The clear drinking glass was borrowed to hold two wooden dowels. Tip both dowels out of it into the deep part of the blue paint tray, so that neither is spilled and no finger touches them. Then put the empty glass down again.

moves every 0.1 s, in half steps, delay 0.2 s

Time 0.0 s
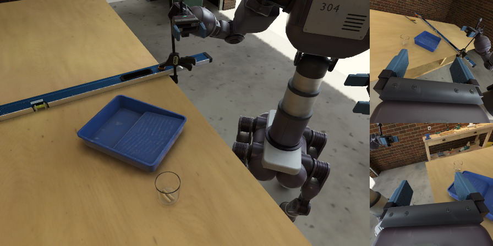C543 R508617494532507405405497468094e563651573 L616612400401507514513486598094e748611404

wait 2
R497500495498500499500
R493500489496502499500
R489500482493504496500e494506492
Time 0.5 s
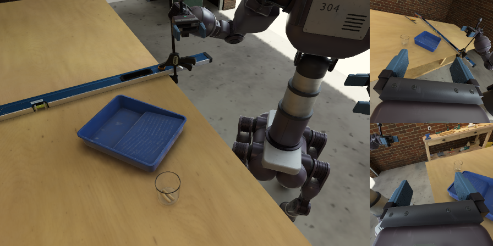C543 R508617493532506405405497468094e563651573 L616612400401507514513486598094e748611404

R484500473489504494500e492506491
R480498466485506493500e488508485
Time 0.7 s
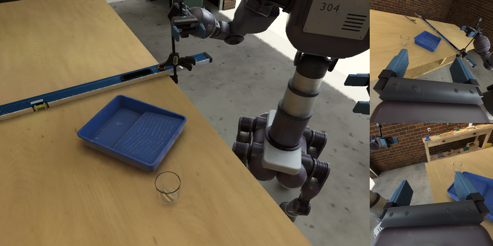C543 R507617492530504405405497470094e562652572 L616612400401507514513486598094e748611404

R475498460484508492500e486512478
R472500452482510490500e485516476
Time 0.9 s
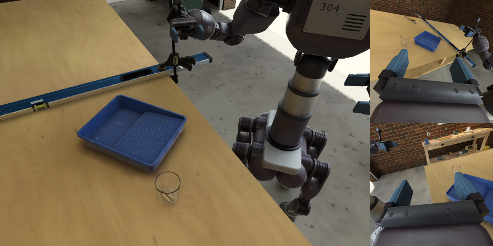C543 R505616488529498404404498471094e561653571 L616612400401507514513486598094e748611404

R468500445481510487500e481516470
R466502438480512485500e479518468
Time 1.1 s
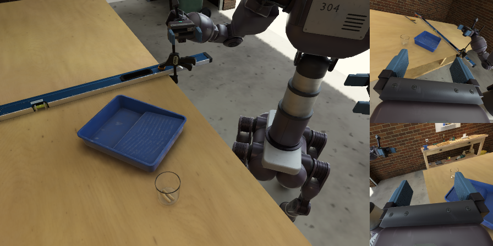C543 R501616482525490404403501475094e559654568 L616612400401507514513486598094e748611404

R462504432480514485500e479518463
R460508425480516483500e478520459
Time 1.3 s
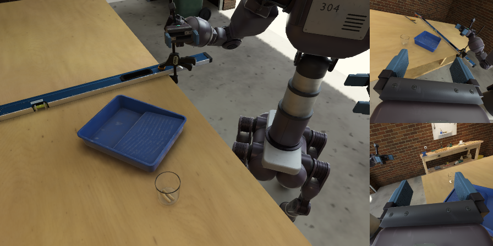C543 R498617476520481404402505479094e557656565 L616612400401507514513486598094e748611404

R460510419479516480500e475518456
R459514414480518477500e476518454
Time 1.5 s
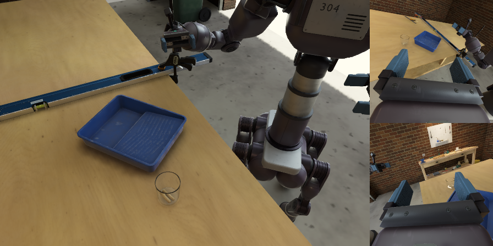C543 R495617470515476404402508483094e555658561 L616612400401507514513486598094e748611404

R459518408485520476500e475518449
R461522402487520475500e472516444
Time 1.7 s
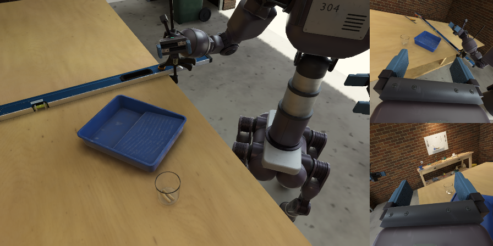C543 R489619459505466406402517489094e552660556 L616612400401507514513486598094e748611404

R464528395489522475500e471516442
R467536392494522475500e471514442
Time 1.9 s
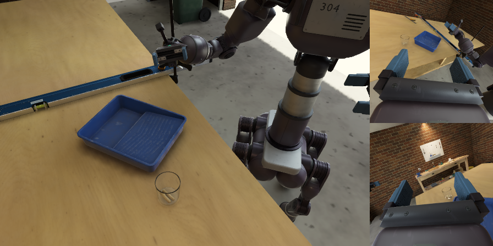C543 R487620452498463407403523493094e549662550 L616612400401507514513486598094e748611404

R474542388498522474500e472512440
R481546386503522473500e472508440
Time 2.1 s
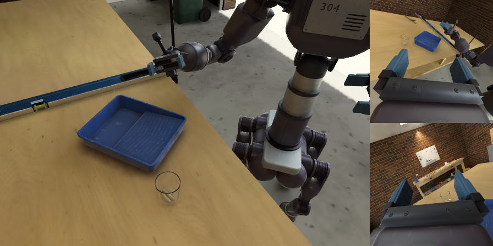C543 R482625438485461409406533501094e546663544 L616612400401507514513486598094e748611404

R490550387506522475500e472506438
R498556387510522476500e472504438
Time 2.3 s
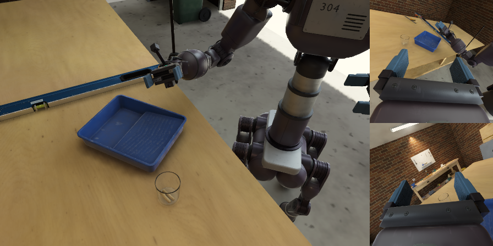C543 R481628429477463410409540507094e543664537 L616612400401507514513486598094e748611404

R506560388516522478500
R511562392520522479500
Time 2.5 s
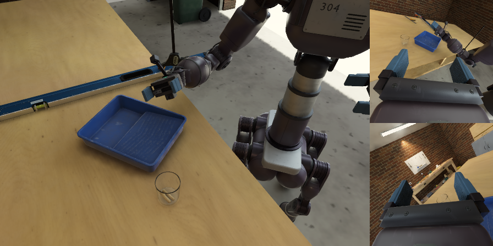C543 R480634418468468411413547515094e541665530 L616612400401507514513486598094e748611404

R517564398523522482500
R525564407526522486500
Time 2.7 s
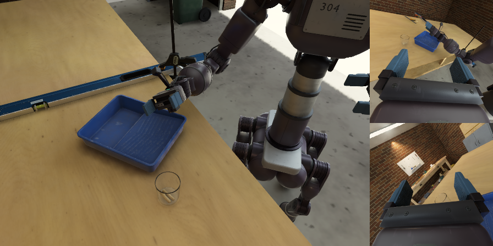C543 R481640406459476412418552524094e538665524 L616612400401507514513486598094e748611404

R531564415527520488500
R532562424528520491500e474488440
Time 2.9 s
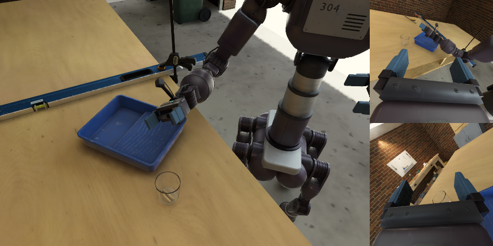C543 R484647397451486414423554535094e536665517 L616612400401507514513486598094e748611404

R533560433532520494500e474486440
R534554444532518498500e475484443
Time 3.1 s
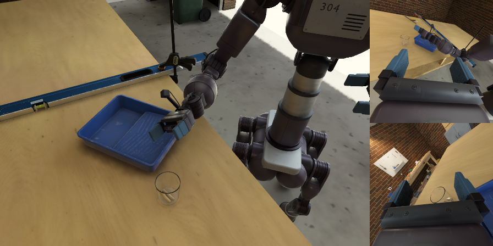C543 R487653389445496417428553545094e534664510 L616612400401507514513486598094e748611404

R534552455532518500500e480484447
R531546464531518502500e482484447
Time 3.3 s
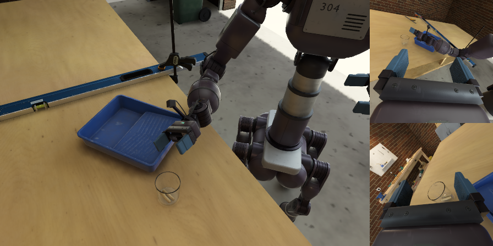C543 R491660381438508422433546558094e532662505 L616612400401507514513486598094e748611404

R527540471530518504500e483484450
R525536477530516506500e484482453
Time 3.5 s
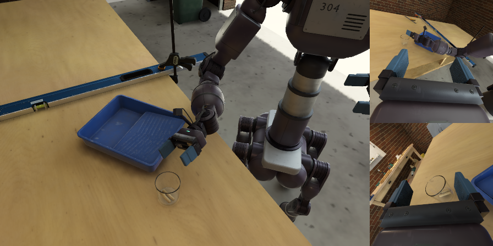C543 R494665378433516427436538567094e530661499 L616612400401507514513486598094e748611404

R522530484527516507500e485482457
R520526492525516508500e488484460
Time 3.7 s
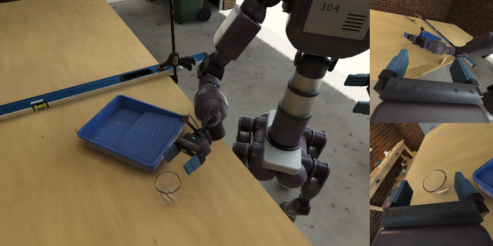C543 R496668376430520432439531572094e528659494 L616612400401507514513486598094e748611404

R515522494522516510500e489486465
R511516498522514510500e490484467
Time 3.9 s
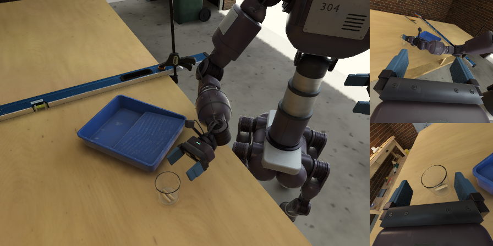C543 R498670375425523438442523578094e527657490 L616612400401507514513486598094e748611404

R509512499518512508500e493486470
R508508501516510508500e496488475
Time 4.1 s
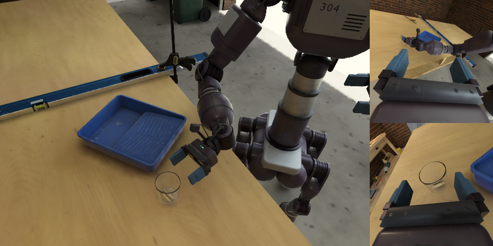C543 R500672375421525444446515583094e526656487 L616612400401507514513486598094e748611404

R508508503515510507500e494490479
R505504504511508506500e495490484
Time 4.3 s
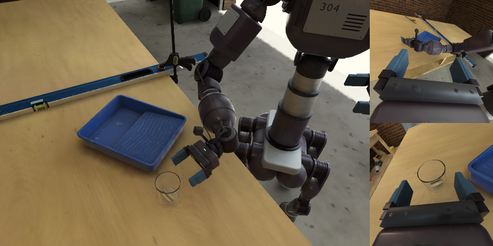C543 R500673375418526448449508585094e526655484 L616612400401507514513486598094e748611404

R503504503509506505500
R501502503505504504500
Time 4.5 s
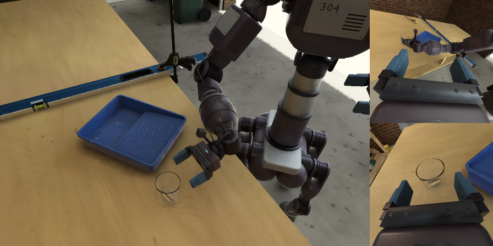C543 R501674376416526452451503587094e525654483 L616612400401507514513486598094e748611404

R502500501504504501500
hold
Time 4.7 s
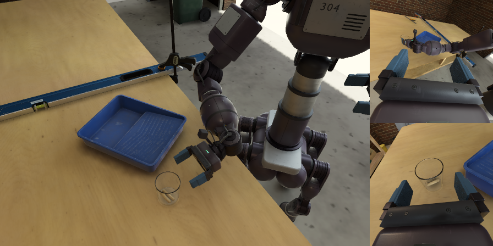C543 R501674376415526454452501588094e525653482 L616612400401507514513486598094e748611404

R500500500500500500500
hold
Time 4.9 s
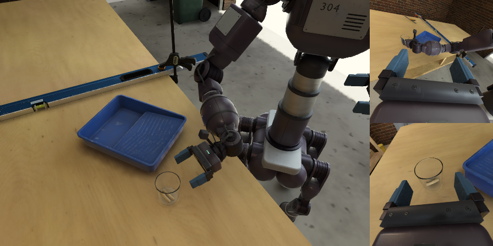C543 R501674376415526455453500589094e526653481 L616612400401507514513486598094e748611404

hold
R491512489
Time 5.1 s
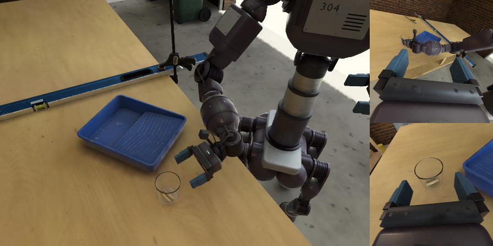C543 R501674376415526455453500588094e526653482 L616612400401507514513486598094e748611404

R480526478
R465538471
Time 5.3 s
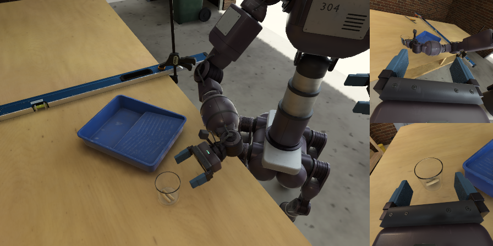C543 R501675375415526455453500588094e526653481 L616612400401507514513486598094e748611404

R456542473
R456534475
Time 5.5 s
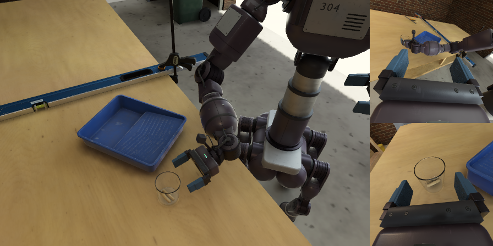C543 R497679372415526455453500588094e526653478 L616612400401507514513486598094e748611404

R461526478
R470516483
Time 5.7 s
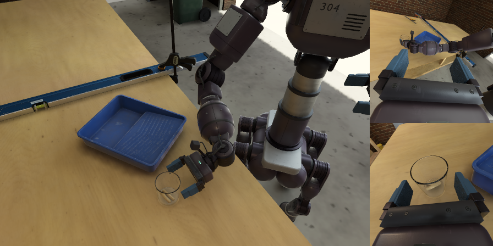C543 R492683369415526455453500588094e527651475 L616612400401507514513486598094e748611404

R480510491500500500460
R489502494500500500460
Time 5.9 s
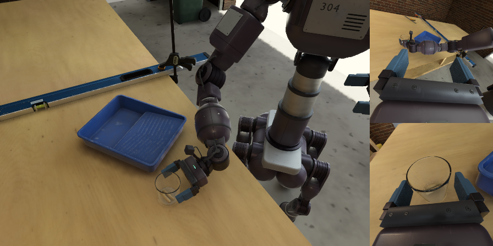C543 R489684368415526455453500588094e527650472 L616612400401507514513486598094e748611404

R495500496500500500460
hold
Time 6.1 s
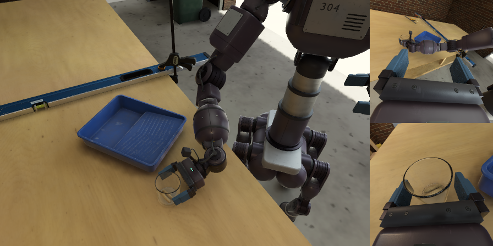C543 R488685367415525455453500588094e527650471 L616612400401507514513486598094e748611404

R500502500500500500460
R499502502500500500490
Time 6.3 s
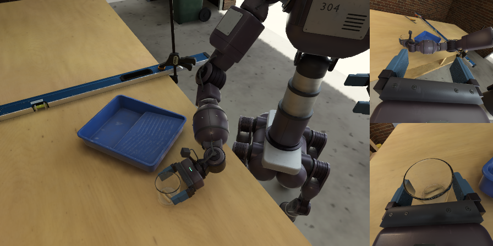C543 R488685367415526455453500588077e527650471 L616612400401507514513486598094e748611404

R500502500500500500490
R500500500501500498490
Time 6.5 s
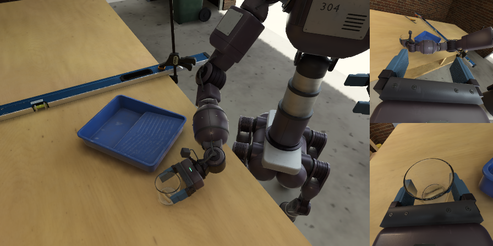C543 R488685367415525455453500588077e527650471 L616612400401507514513486598094e748611404

hold
hold
hold
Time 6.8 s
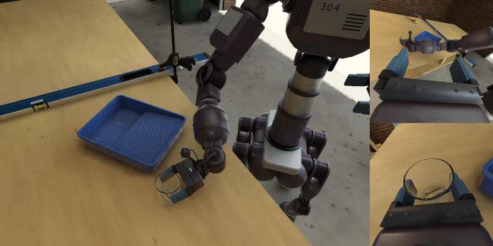C543 R488685367415526455453500588077e527650471 L616612400401507514513486598094e748611404

R500500500500500500500
hold
hold
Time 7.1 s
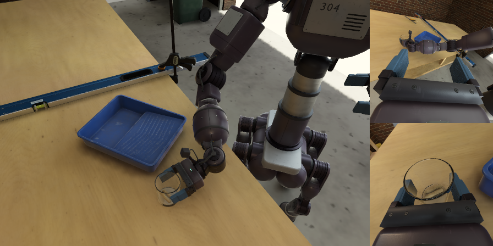C543 R488685367415526455453500588077e527650471 L616612400401507514513486598094e748611404

R500480500
R497456501500502500500
R494428504500506500500
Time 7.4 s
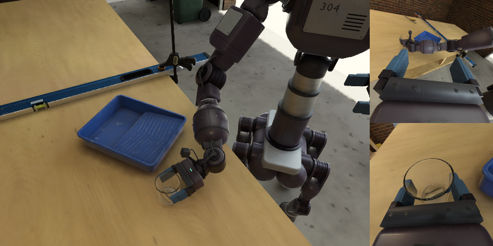C543 R488683367415526455453500588077e527650471 L616612400401507514513486598094e748611404

R490416509500512500500
R484416516499524502500
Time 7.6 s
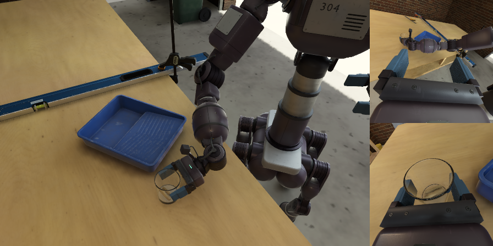C543 R487677367414526456455500589077e525649472 L616612400401507514513486598094e748611404

R475424523497534501500
R469440530491536495500
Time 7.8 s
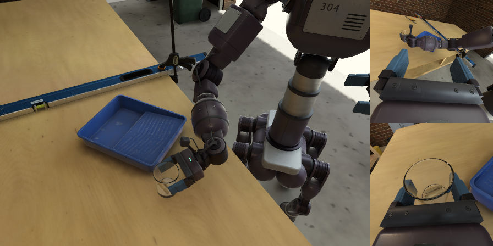C543 R486669369411526462461500592077e523647472 L616612400401507514513486598094e748611404

R466450533482534490500
R462462538477532486500
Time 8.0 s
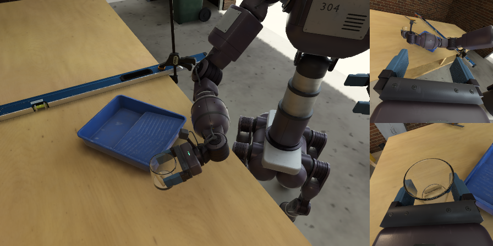C543 R483662372407527473473502596077e523646471 L616612400401507514513486598094e748611404

R457468538475530487500
R451472545474528489500
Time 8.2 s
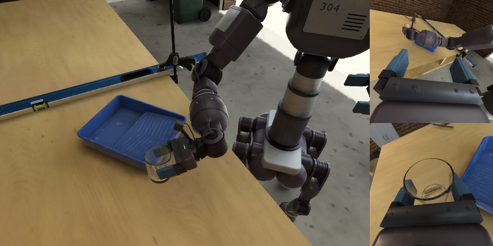C543 R478658376406531484487513598077e523646470 L616612400401507514513486598094e748611404

R445476549473528491500
R439482555473528491500
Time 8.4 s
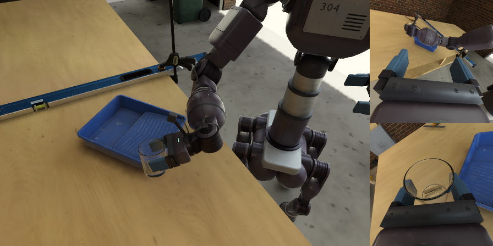C543 R474656380406532488495520598077e522646471 L616612400401507514513486598094e748611404

R436486559473528491500
R432492564473530493500
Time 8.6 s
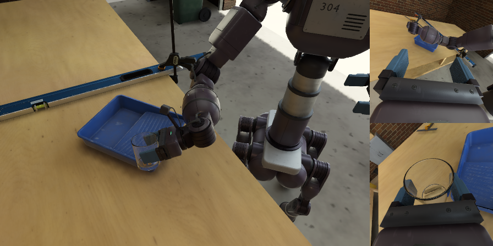C543 R468654385406535494505529595077e520646473 L616612400401507514513486598094e748611404

R428494564470530494500
R424500569472528497500
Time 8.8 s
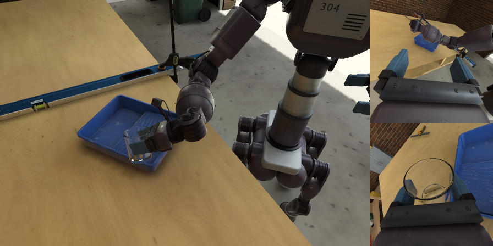C543 R461653391407537501516538591077e519646476 L616612400401507514513486598094e748611404

R421506572471528499500
R420512574472528501500
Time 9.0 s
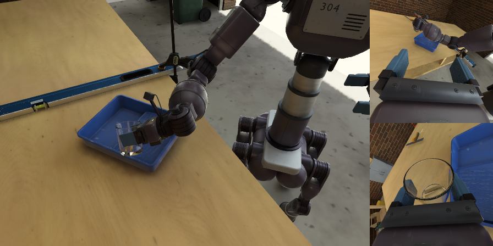C543 R453653398408539506526547584077e517646478 L616612400401507514513486598094e748611404

R419516572472528501500
R421520572472528501500
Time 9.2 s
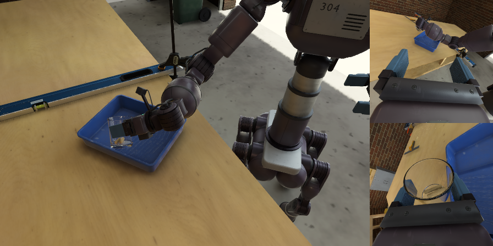C543 R445654406409540511534555576077e516646481 L616612400401507514513486598094e748611404

R421526571472528503500
R426532568471528505500
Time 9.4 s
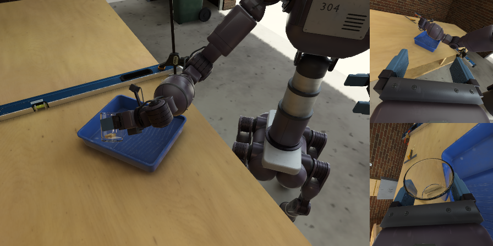C543 R436656413410541516541562567077e514645484 L616612400401507514513486598094e748611404

R433534562473526506500
R447532550479522506500
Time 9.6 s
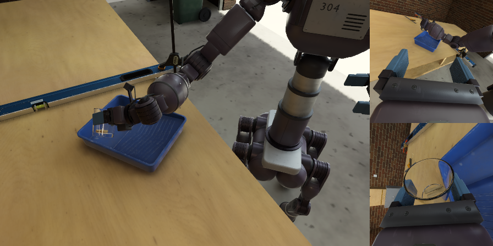C543 R428659420412542521546569555077e513644485 L616612400401507514513486598094e748611404

R463526536484516505500
R481514519491508503500
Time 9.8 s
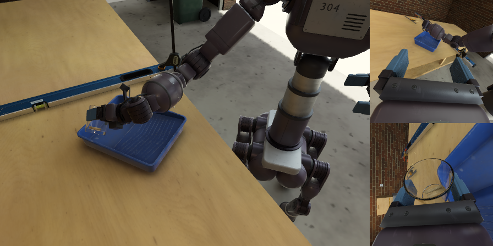C543 R422663426413542525549574545077e512644485 L616612400401507514513486598094e748611404

hold
hold
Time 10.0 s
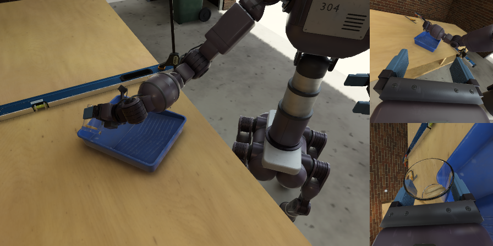C543 R420665428413542527550577541077e512643485 L616612400401507514513486598094e748611404

hold
R501500498
R501500498497500501500
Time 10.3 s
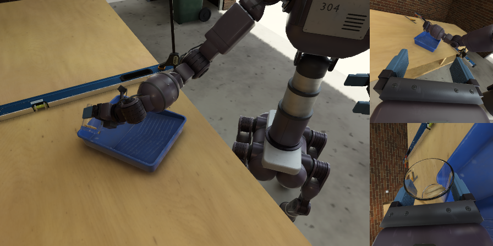C543 R420665428413542527550577541077e512643485 L616612400401507514513486598094e748611404

R500498500488500504500
R501496503478500509500
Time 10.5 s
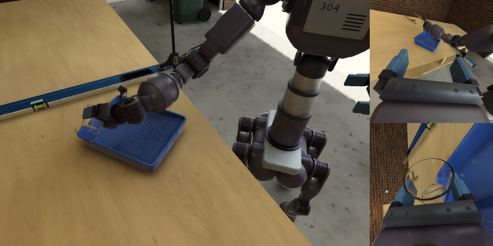C543 R420665428413542526550577540077e512643485 L616612400401507514513486598094e748611404

R501496504469500511500
R501496503466500512500
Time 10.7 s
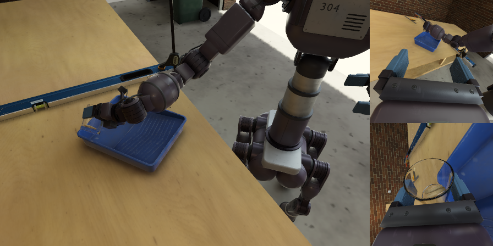C543 R420665428412542523548581534077e513644486 L616612400401507514513486598094e748611404

R501496503466500512500
R503496505466500514500
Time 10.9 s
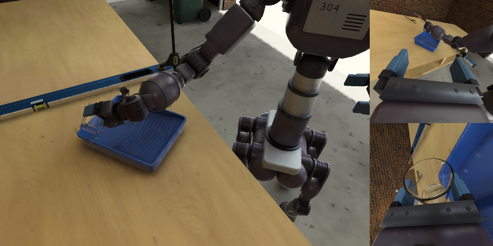C543 R420664428411541518544586524077e514646489 L616612400401507514513486598094e748611404

R504496508464500513500
R503498509464500513500
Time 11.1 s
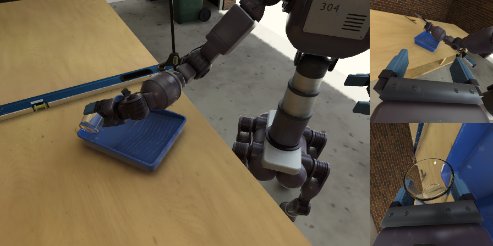C543 R420664429409539514540590514077e515648491 L616612400401507514513486598094e748611404

R503496509465500511500
R503496509465500511500
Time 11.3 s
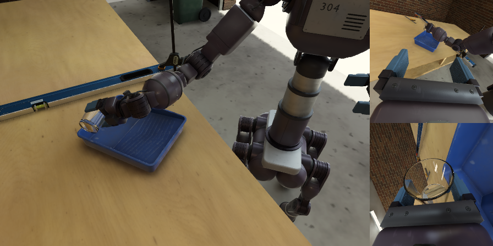C543 R420664430407535508535594499077e516650494 L616612400401507514513486598094e748611404

R505498510465500511500
R505498510466500514500
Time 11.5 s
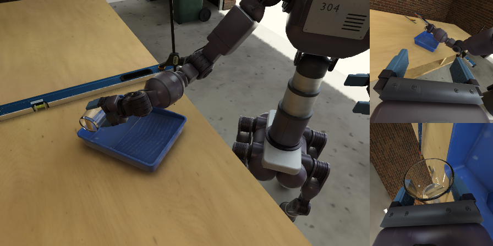C543 R420664431406533505533594490077e518652496 L616612400401507514513486598094e748611404

R504496512466500514500
R506498513466500512500
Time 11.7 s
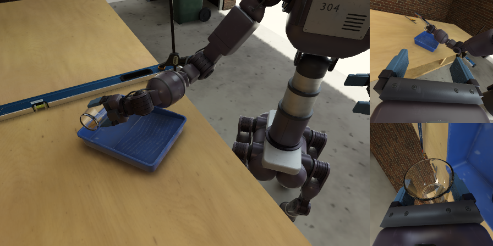C543 R421663432404530501529593478077e520654498 L616612400401507514513486598094e748611404

R506498515467500510500
R504498512469500511500
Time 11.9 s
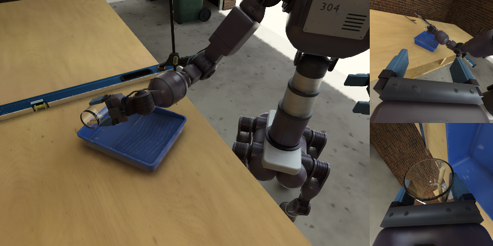C543 R421663433403525497525591467077e522656501 L616612400401507514513486598094e748611404

R504498514471500511500
R506500513471500511500
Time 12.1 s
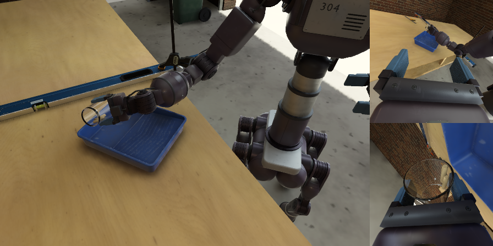C543 R422663435402521494521587455077e524657502 L616612400401507514513486598094e748611404

R504496512473500510500
R505498510476500509500
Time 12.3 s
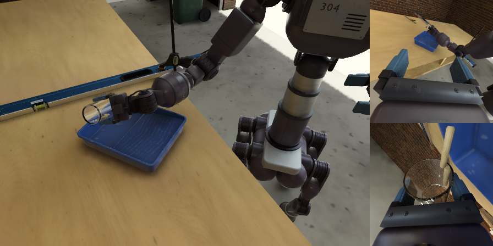C543 R422663436402517493518584448077e526659503 L616612400401507514513486598094e748611404

R502498507485500506500
R501500503
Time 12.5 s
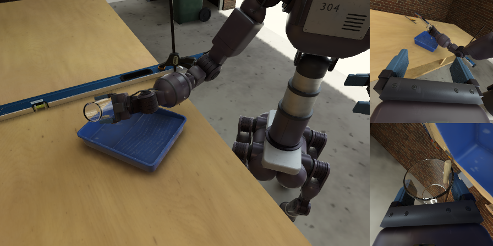C543 R423663437401513491516579441077e527660504 L616612400401507514513486598094e748611404

hold
hold
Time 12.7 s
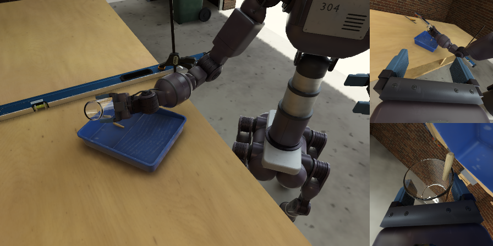C543 R423663437401512491515578439077e528660504 L616612400401507514513486598094e748611404

hold
hold
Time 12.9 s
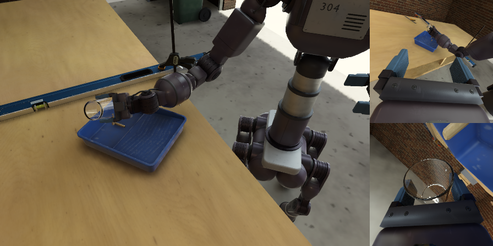C543 R423663437401512491515578439077e528660504 L616612400401507514513486598094e748611404

hold
hold
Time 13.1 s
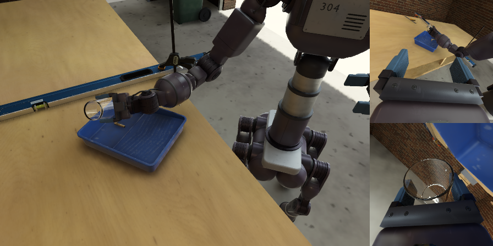C543 R423663437401513491515578439077e528660504 L616612400401507514513486598094e748611404

hold
hold
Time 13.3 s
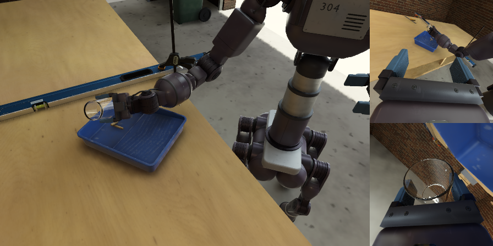C543 R423663437401513491515578439077e528660504 L616612400401507514513486598094e748611404

hold
hold
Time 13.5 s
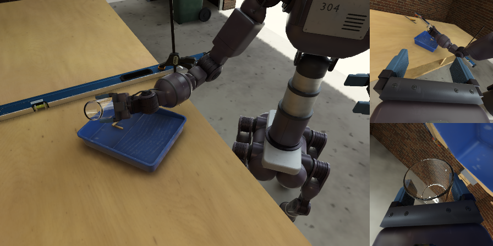C543 R423663437401513491515578439077e528660504 L616612400401507514513486598094e748611404

hold
R503492499507494498500
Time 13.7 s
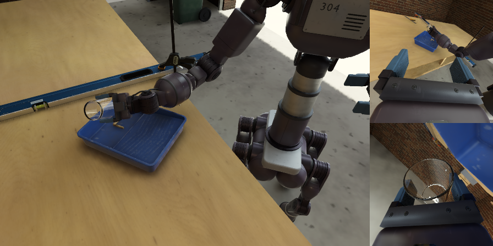C543 R423663437401513491515578439077e528660504 L616612400401507514513486598094e748611404

R503486497516490495500
R507478492523486493500
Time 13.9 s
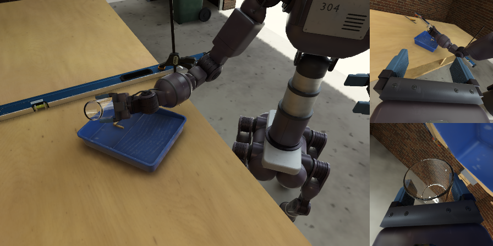C543 R423663437401513490517579441077e528660505 L616612400401507514513486598094e748611404

R511476485530484491500
R518478479532482492500
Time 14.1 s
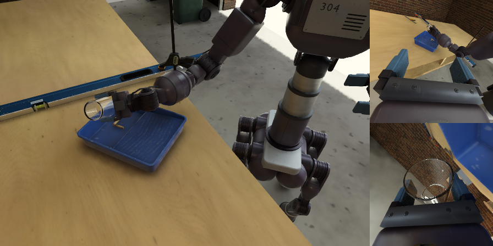C543 R424660436403518486523584451077e526659507 L616612400401507514513486598094e748611404

R524480474534480494500
R529484470534480494500
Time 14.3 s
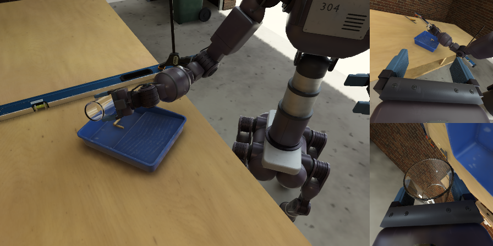C543 R425659434404522483527588460077e523657510 L616612400401507514513486598094e748611404

R534486463533482496500
R537488458533482496500
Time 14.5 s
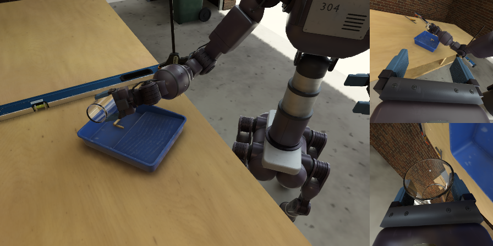C543 R428657431406526479531591473077e520655512 L616612400401507514513486598094e748611404

R541490453534482499500
R546492452534482499500
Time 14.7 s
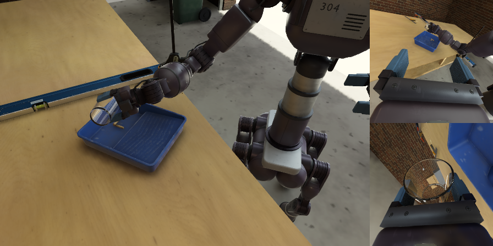C543 R433656426408531476534594490077e518653512 L616612400401507514513486598094e748611404

R549494449534482501500
R550496445534482501500
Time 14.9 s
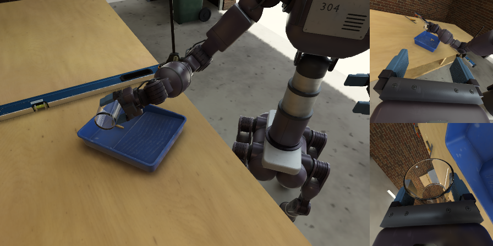C543 R437656422409533474534594501077e516652511 L616612400401507514513486598094e748611404

R553498442533482503500
R553500442532482505500
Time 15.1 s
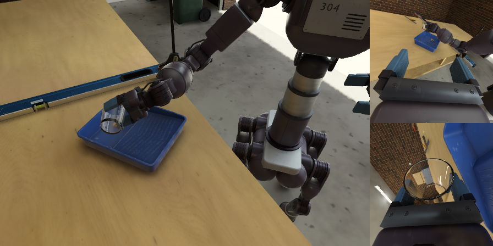C543 R442655417411536473533593514077e515650509 L616612400401507514513486598094e748611404

R556502441534480505500
R556504441534480505500
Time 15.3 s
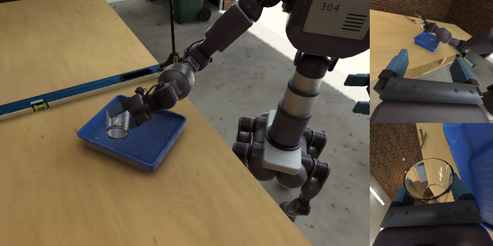C543 R447655411412538471531591527077e514649506 L616612400401507514513486598094e748611404

R556506441533482507500
R554510440533482509500
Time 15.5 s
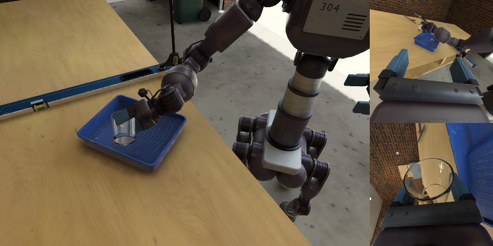C543 R453656405413540470526587541077e513648502 L616612400401507514513486598094e748611404

R554510440533482509500
R553512442533482509500
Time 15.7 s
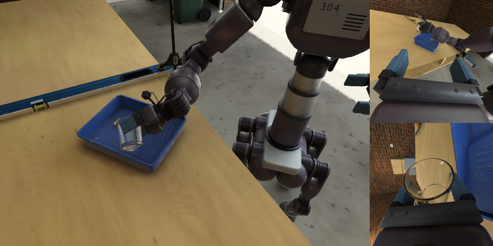C543 R459657399414541470521583553077e513647498 L616612400401507514513486598094e748611404

R553512444530482510500
R551514448530482512500
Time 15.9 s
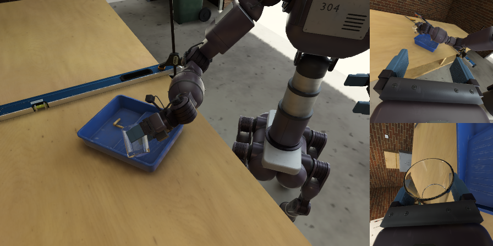C543 R464658393415542469514576563077e513646493 L616612400401507514513486598094e748611404

R548516451531480515500
R545518454531480515500
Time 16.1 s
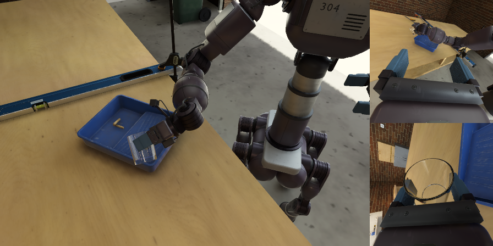C543 R469660387415542468507569572077e513646488 L616612400401507514513486598094e748611404

R541520455531482515500
R539520458530482517500
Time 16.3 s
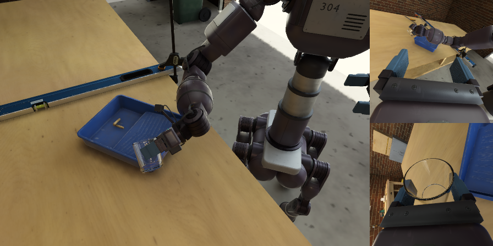C543 R474662382415541467498561579077e514645484 L616612400401507514513486598094e748611404

R536520462530482518500
R532524467528482518500
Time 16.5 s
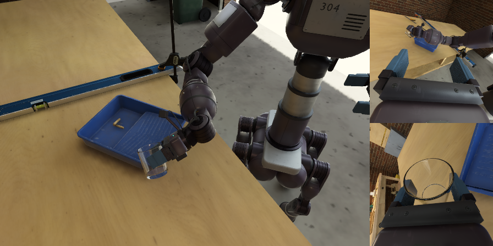C543 R478664378415539466490551585077e515644480 L616612400401507514513486598094e748611404

R527524469528482518500
R524526472527480520500
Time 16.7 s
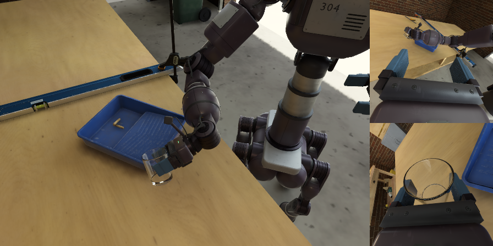C543 R482667374414537464479539590077e516644477 L616612400401507514513486598094e748611404

R521526475526480522500
R519528481526482522500
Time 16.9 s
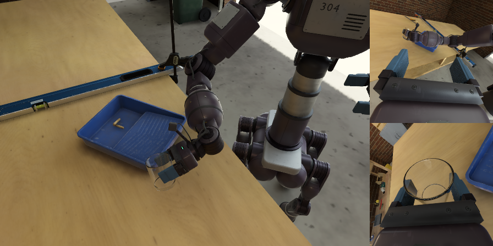C543 R484669371414535462472531591077e516643475 L616612400401507514513486598094e748611404

R516528484526482524500
R513532487524482523500
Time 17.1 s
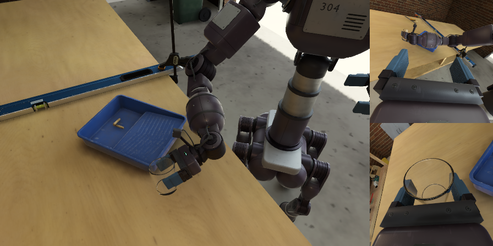C543 R486672369414532460464520591077e517642473 L616612400401507514513486598094e748611404

R510534491520484522500
R506538494513490513500
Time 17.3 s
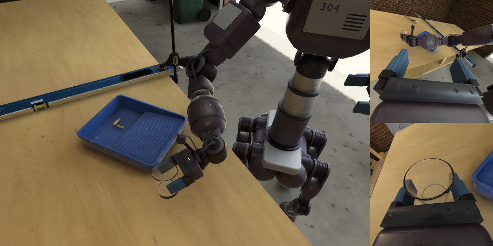C543 R487677368414527456456506590077e518642472 L616612400401507514513486598094e748611404

R506542496
R503534499
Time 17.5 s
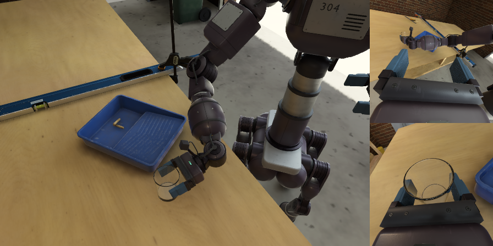C543 R488680367415526455453501588077e519643471 L616612400401507514513486598094e748611404

R502522501500500500500
hold
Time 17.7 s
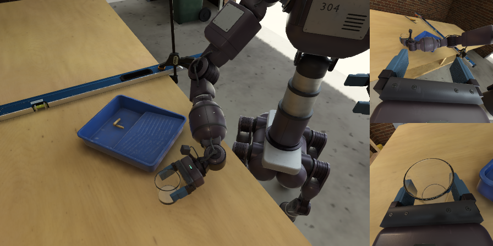C543 R488684367415526455453501588077e520644469 L616612400401507514513486598094e748611404

R500502500
hold
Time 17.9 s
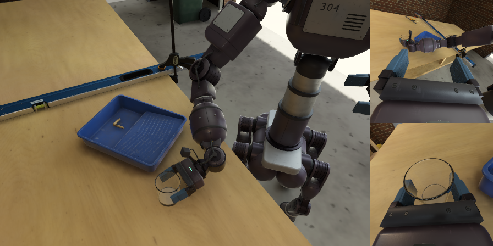C543 R488685367415526455453500588077e521644469 L616612400401507514513486598094e748611404

hold
R500500500500500500517
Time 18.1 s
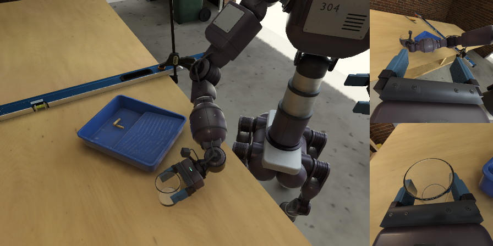C543 R488685367415526455453500588077e521644469 L616612400401507514513486598094e748611404

hold
hold
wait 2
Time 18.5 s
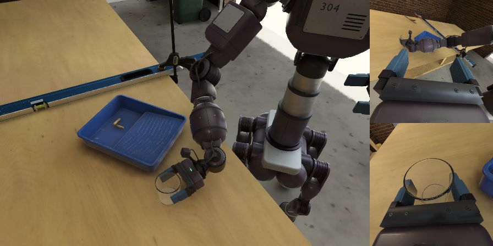C543 R488685367415526455453500588081e521644469 L616612400401507514513486598094e748611404

hold
R503500503
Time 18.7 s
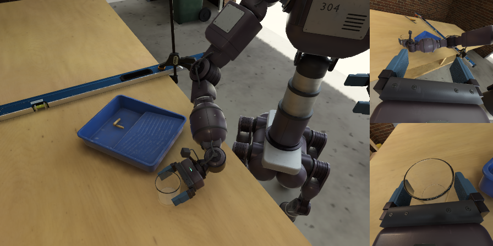C543 R488685367415526455453500588094e521644469 L616612400401507514513486598094e748611404

R518496510
R533490520
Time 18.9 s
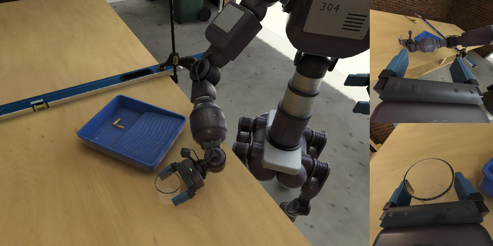C543 R488685367415526455453500588094e521644469 L616612400401507514513486598094e748611404

R554478529501500498500
R565466533502500494500
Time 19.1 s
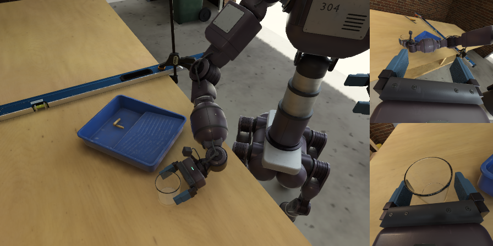C543 R491684369415526455453500588094e521645471 L616612400401507514513486598094e748611404

R565448533506500487500e479500531
R556432529510500482500
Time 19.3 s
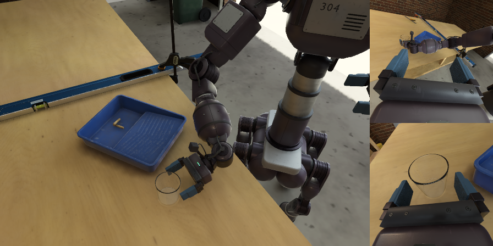C543 R500680373416529455453500588094e520646475 L616612400401507514513486598094e748611404

R539420522511500480500
R527420513510500482500
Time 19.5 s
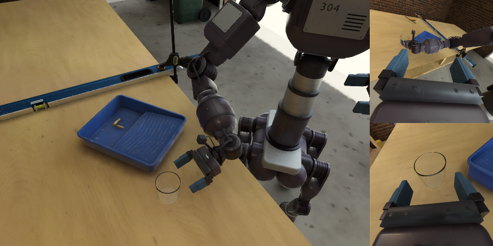C543 R504674376417534456453500588094e517645478 L616612400401507514513486598094e748611404

R515428505507502485500
R508444503505502491500
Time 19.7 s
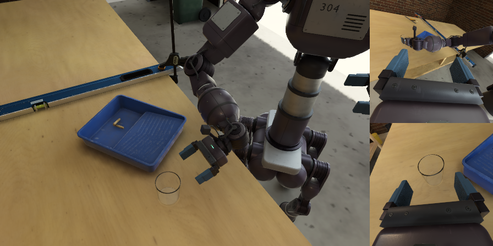C543 R507664378420542457453500588094e515644479 L616612400401507514513486598094e748611404

R504468501
R502488501501500498500
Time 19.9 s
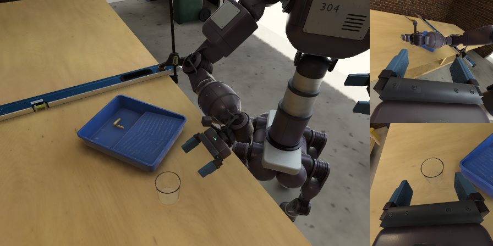C543 R508660378421545458453500588094e513642478 L616612400401507514513486598094e748611404

hold
hold
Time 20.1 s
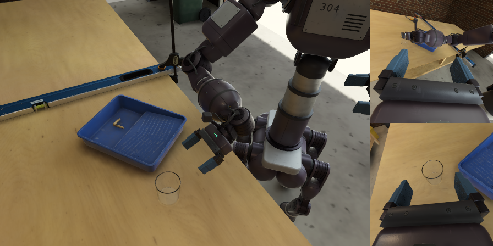C543 R508658378421545458453500588094e513641478 L616612400401507514513486598094e748611404

hold
hold
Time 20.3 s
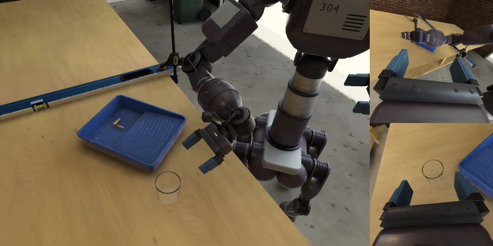C543 R508658378421546458453500588094e513641478 L616612400401507514513486598094e748611404

hold
hold
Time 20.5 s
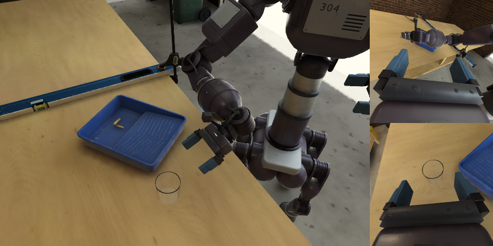C543 R508658378421546458453500588094e513641478 L616612400401507514513486598094e748611404

hold
hold
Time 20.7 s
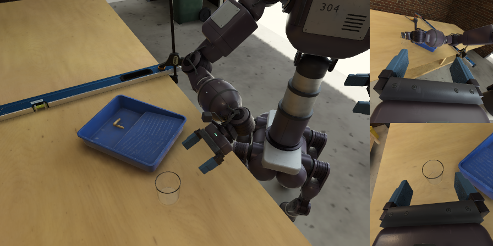C543 R508658378421545458453500588094e513641477 L616612400401507514513486598094e748611404

hold
hold
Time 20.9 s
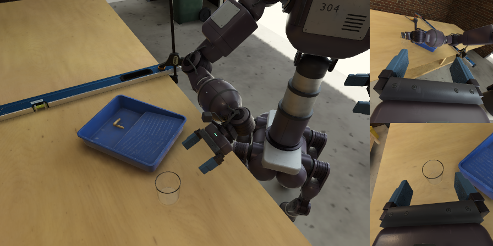C543 R508658378421545458453500588094e513641477 L616612400401507514513486598094e748611404

done
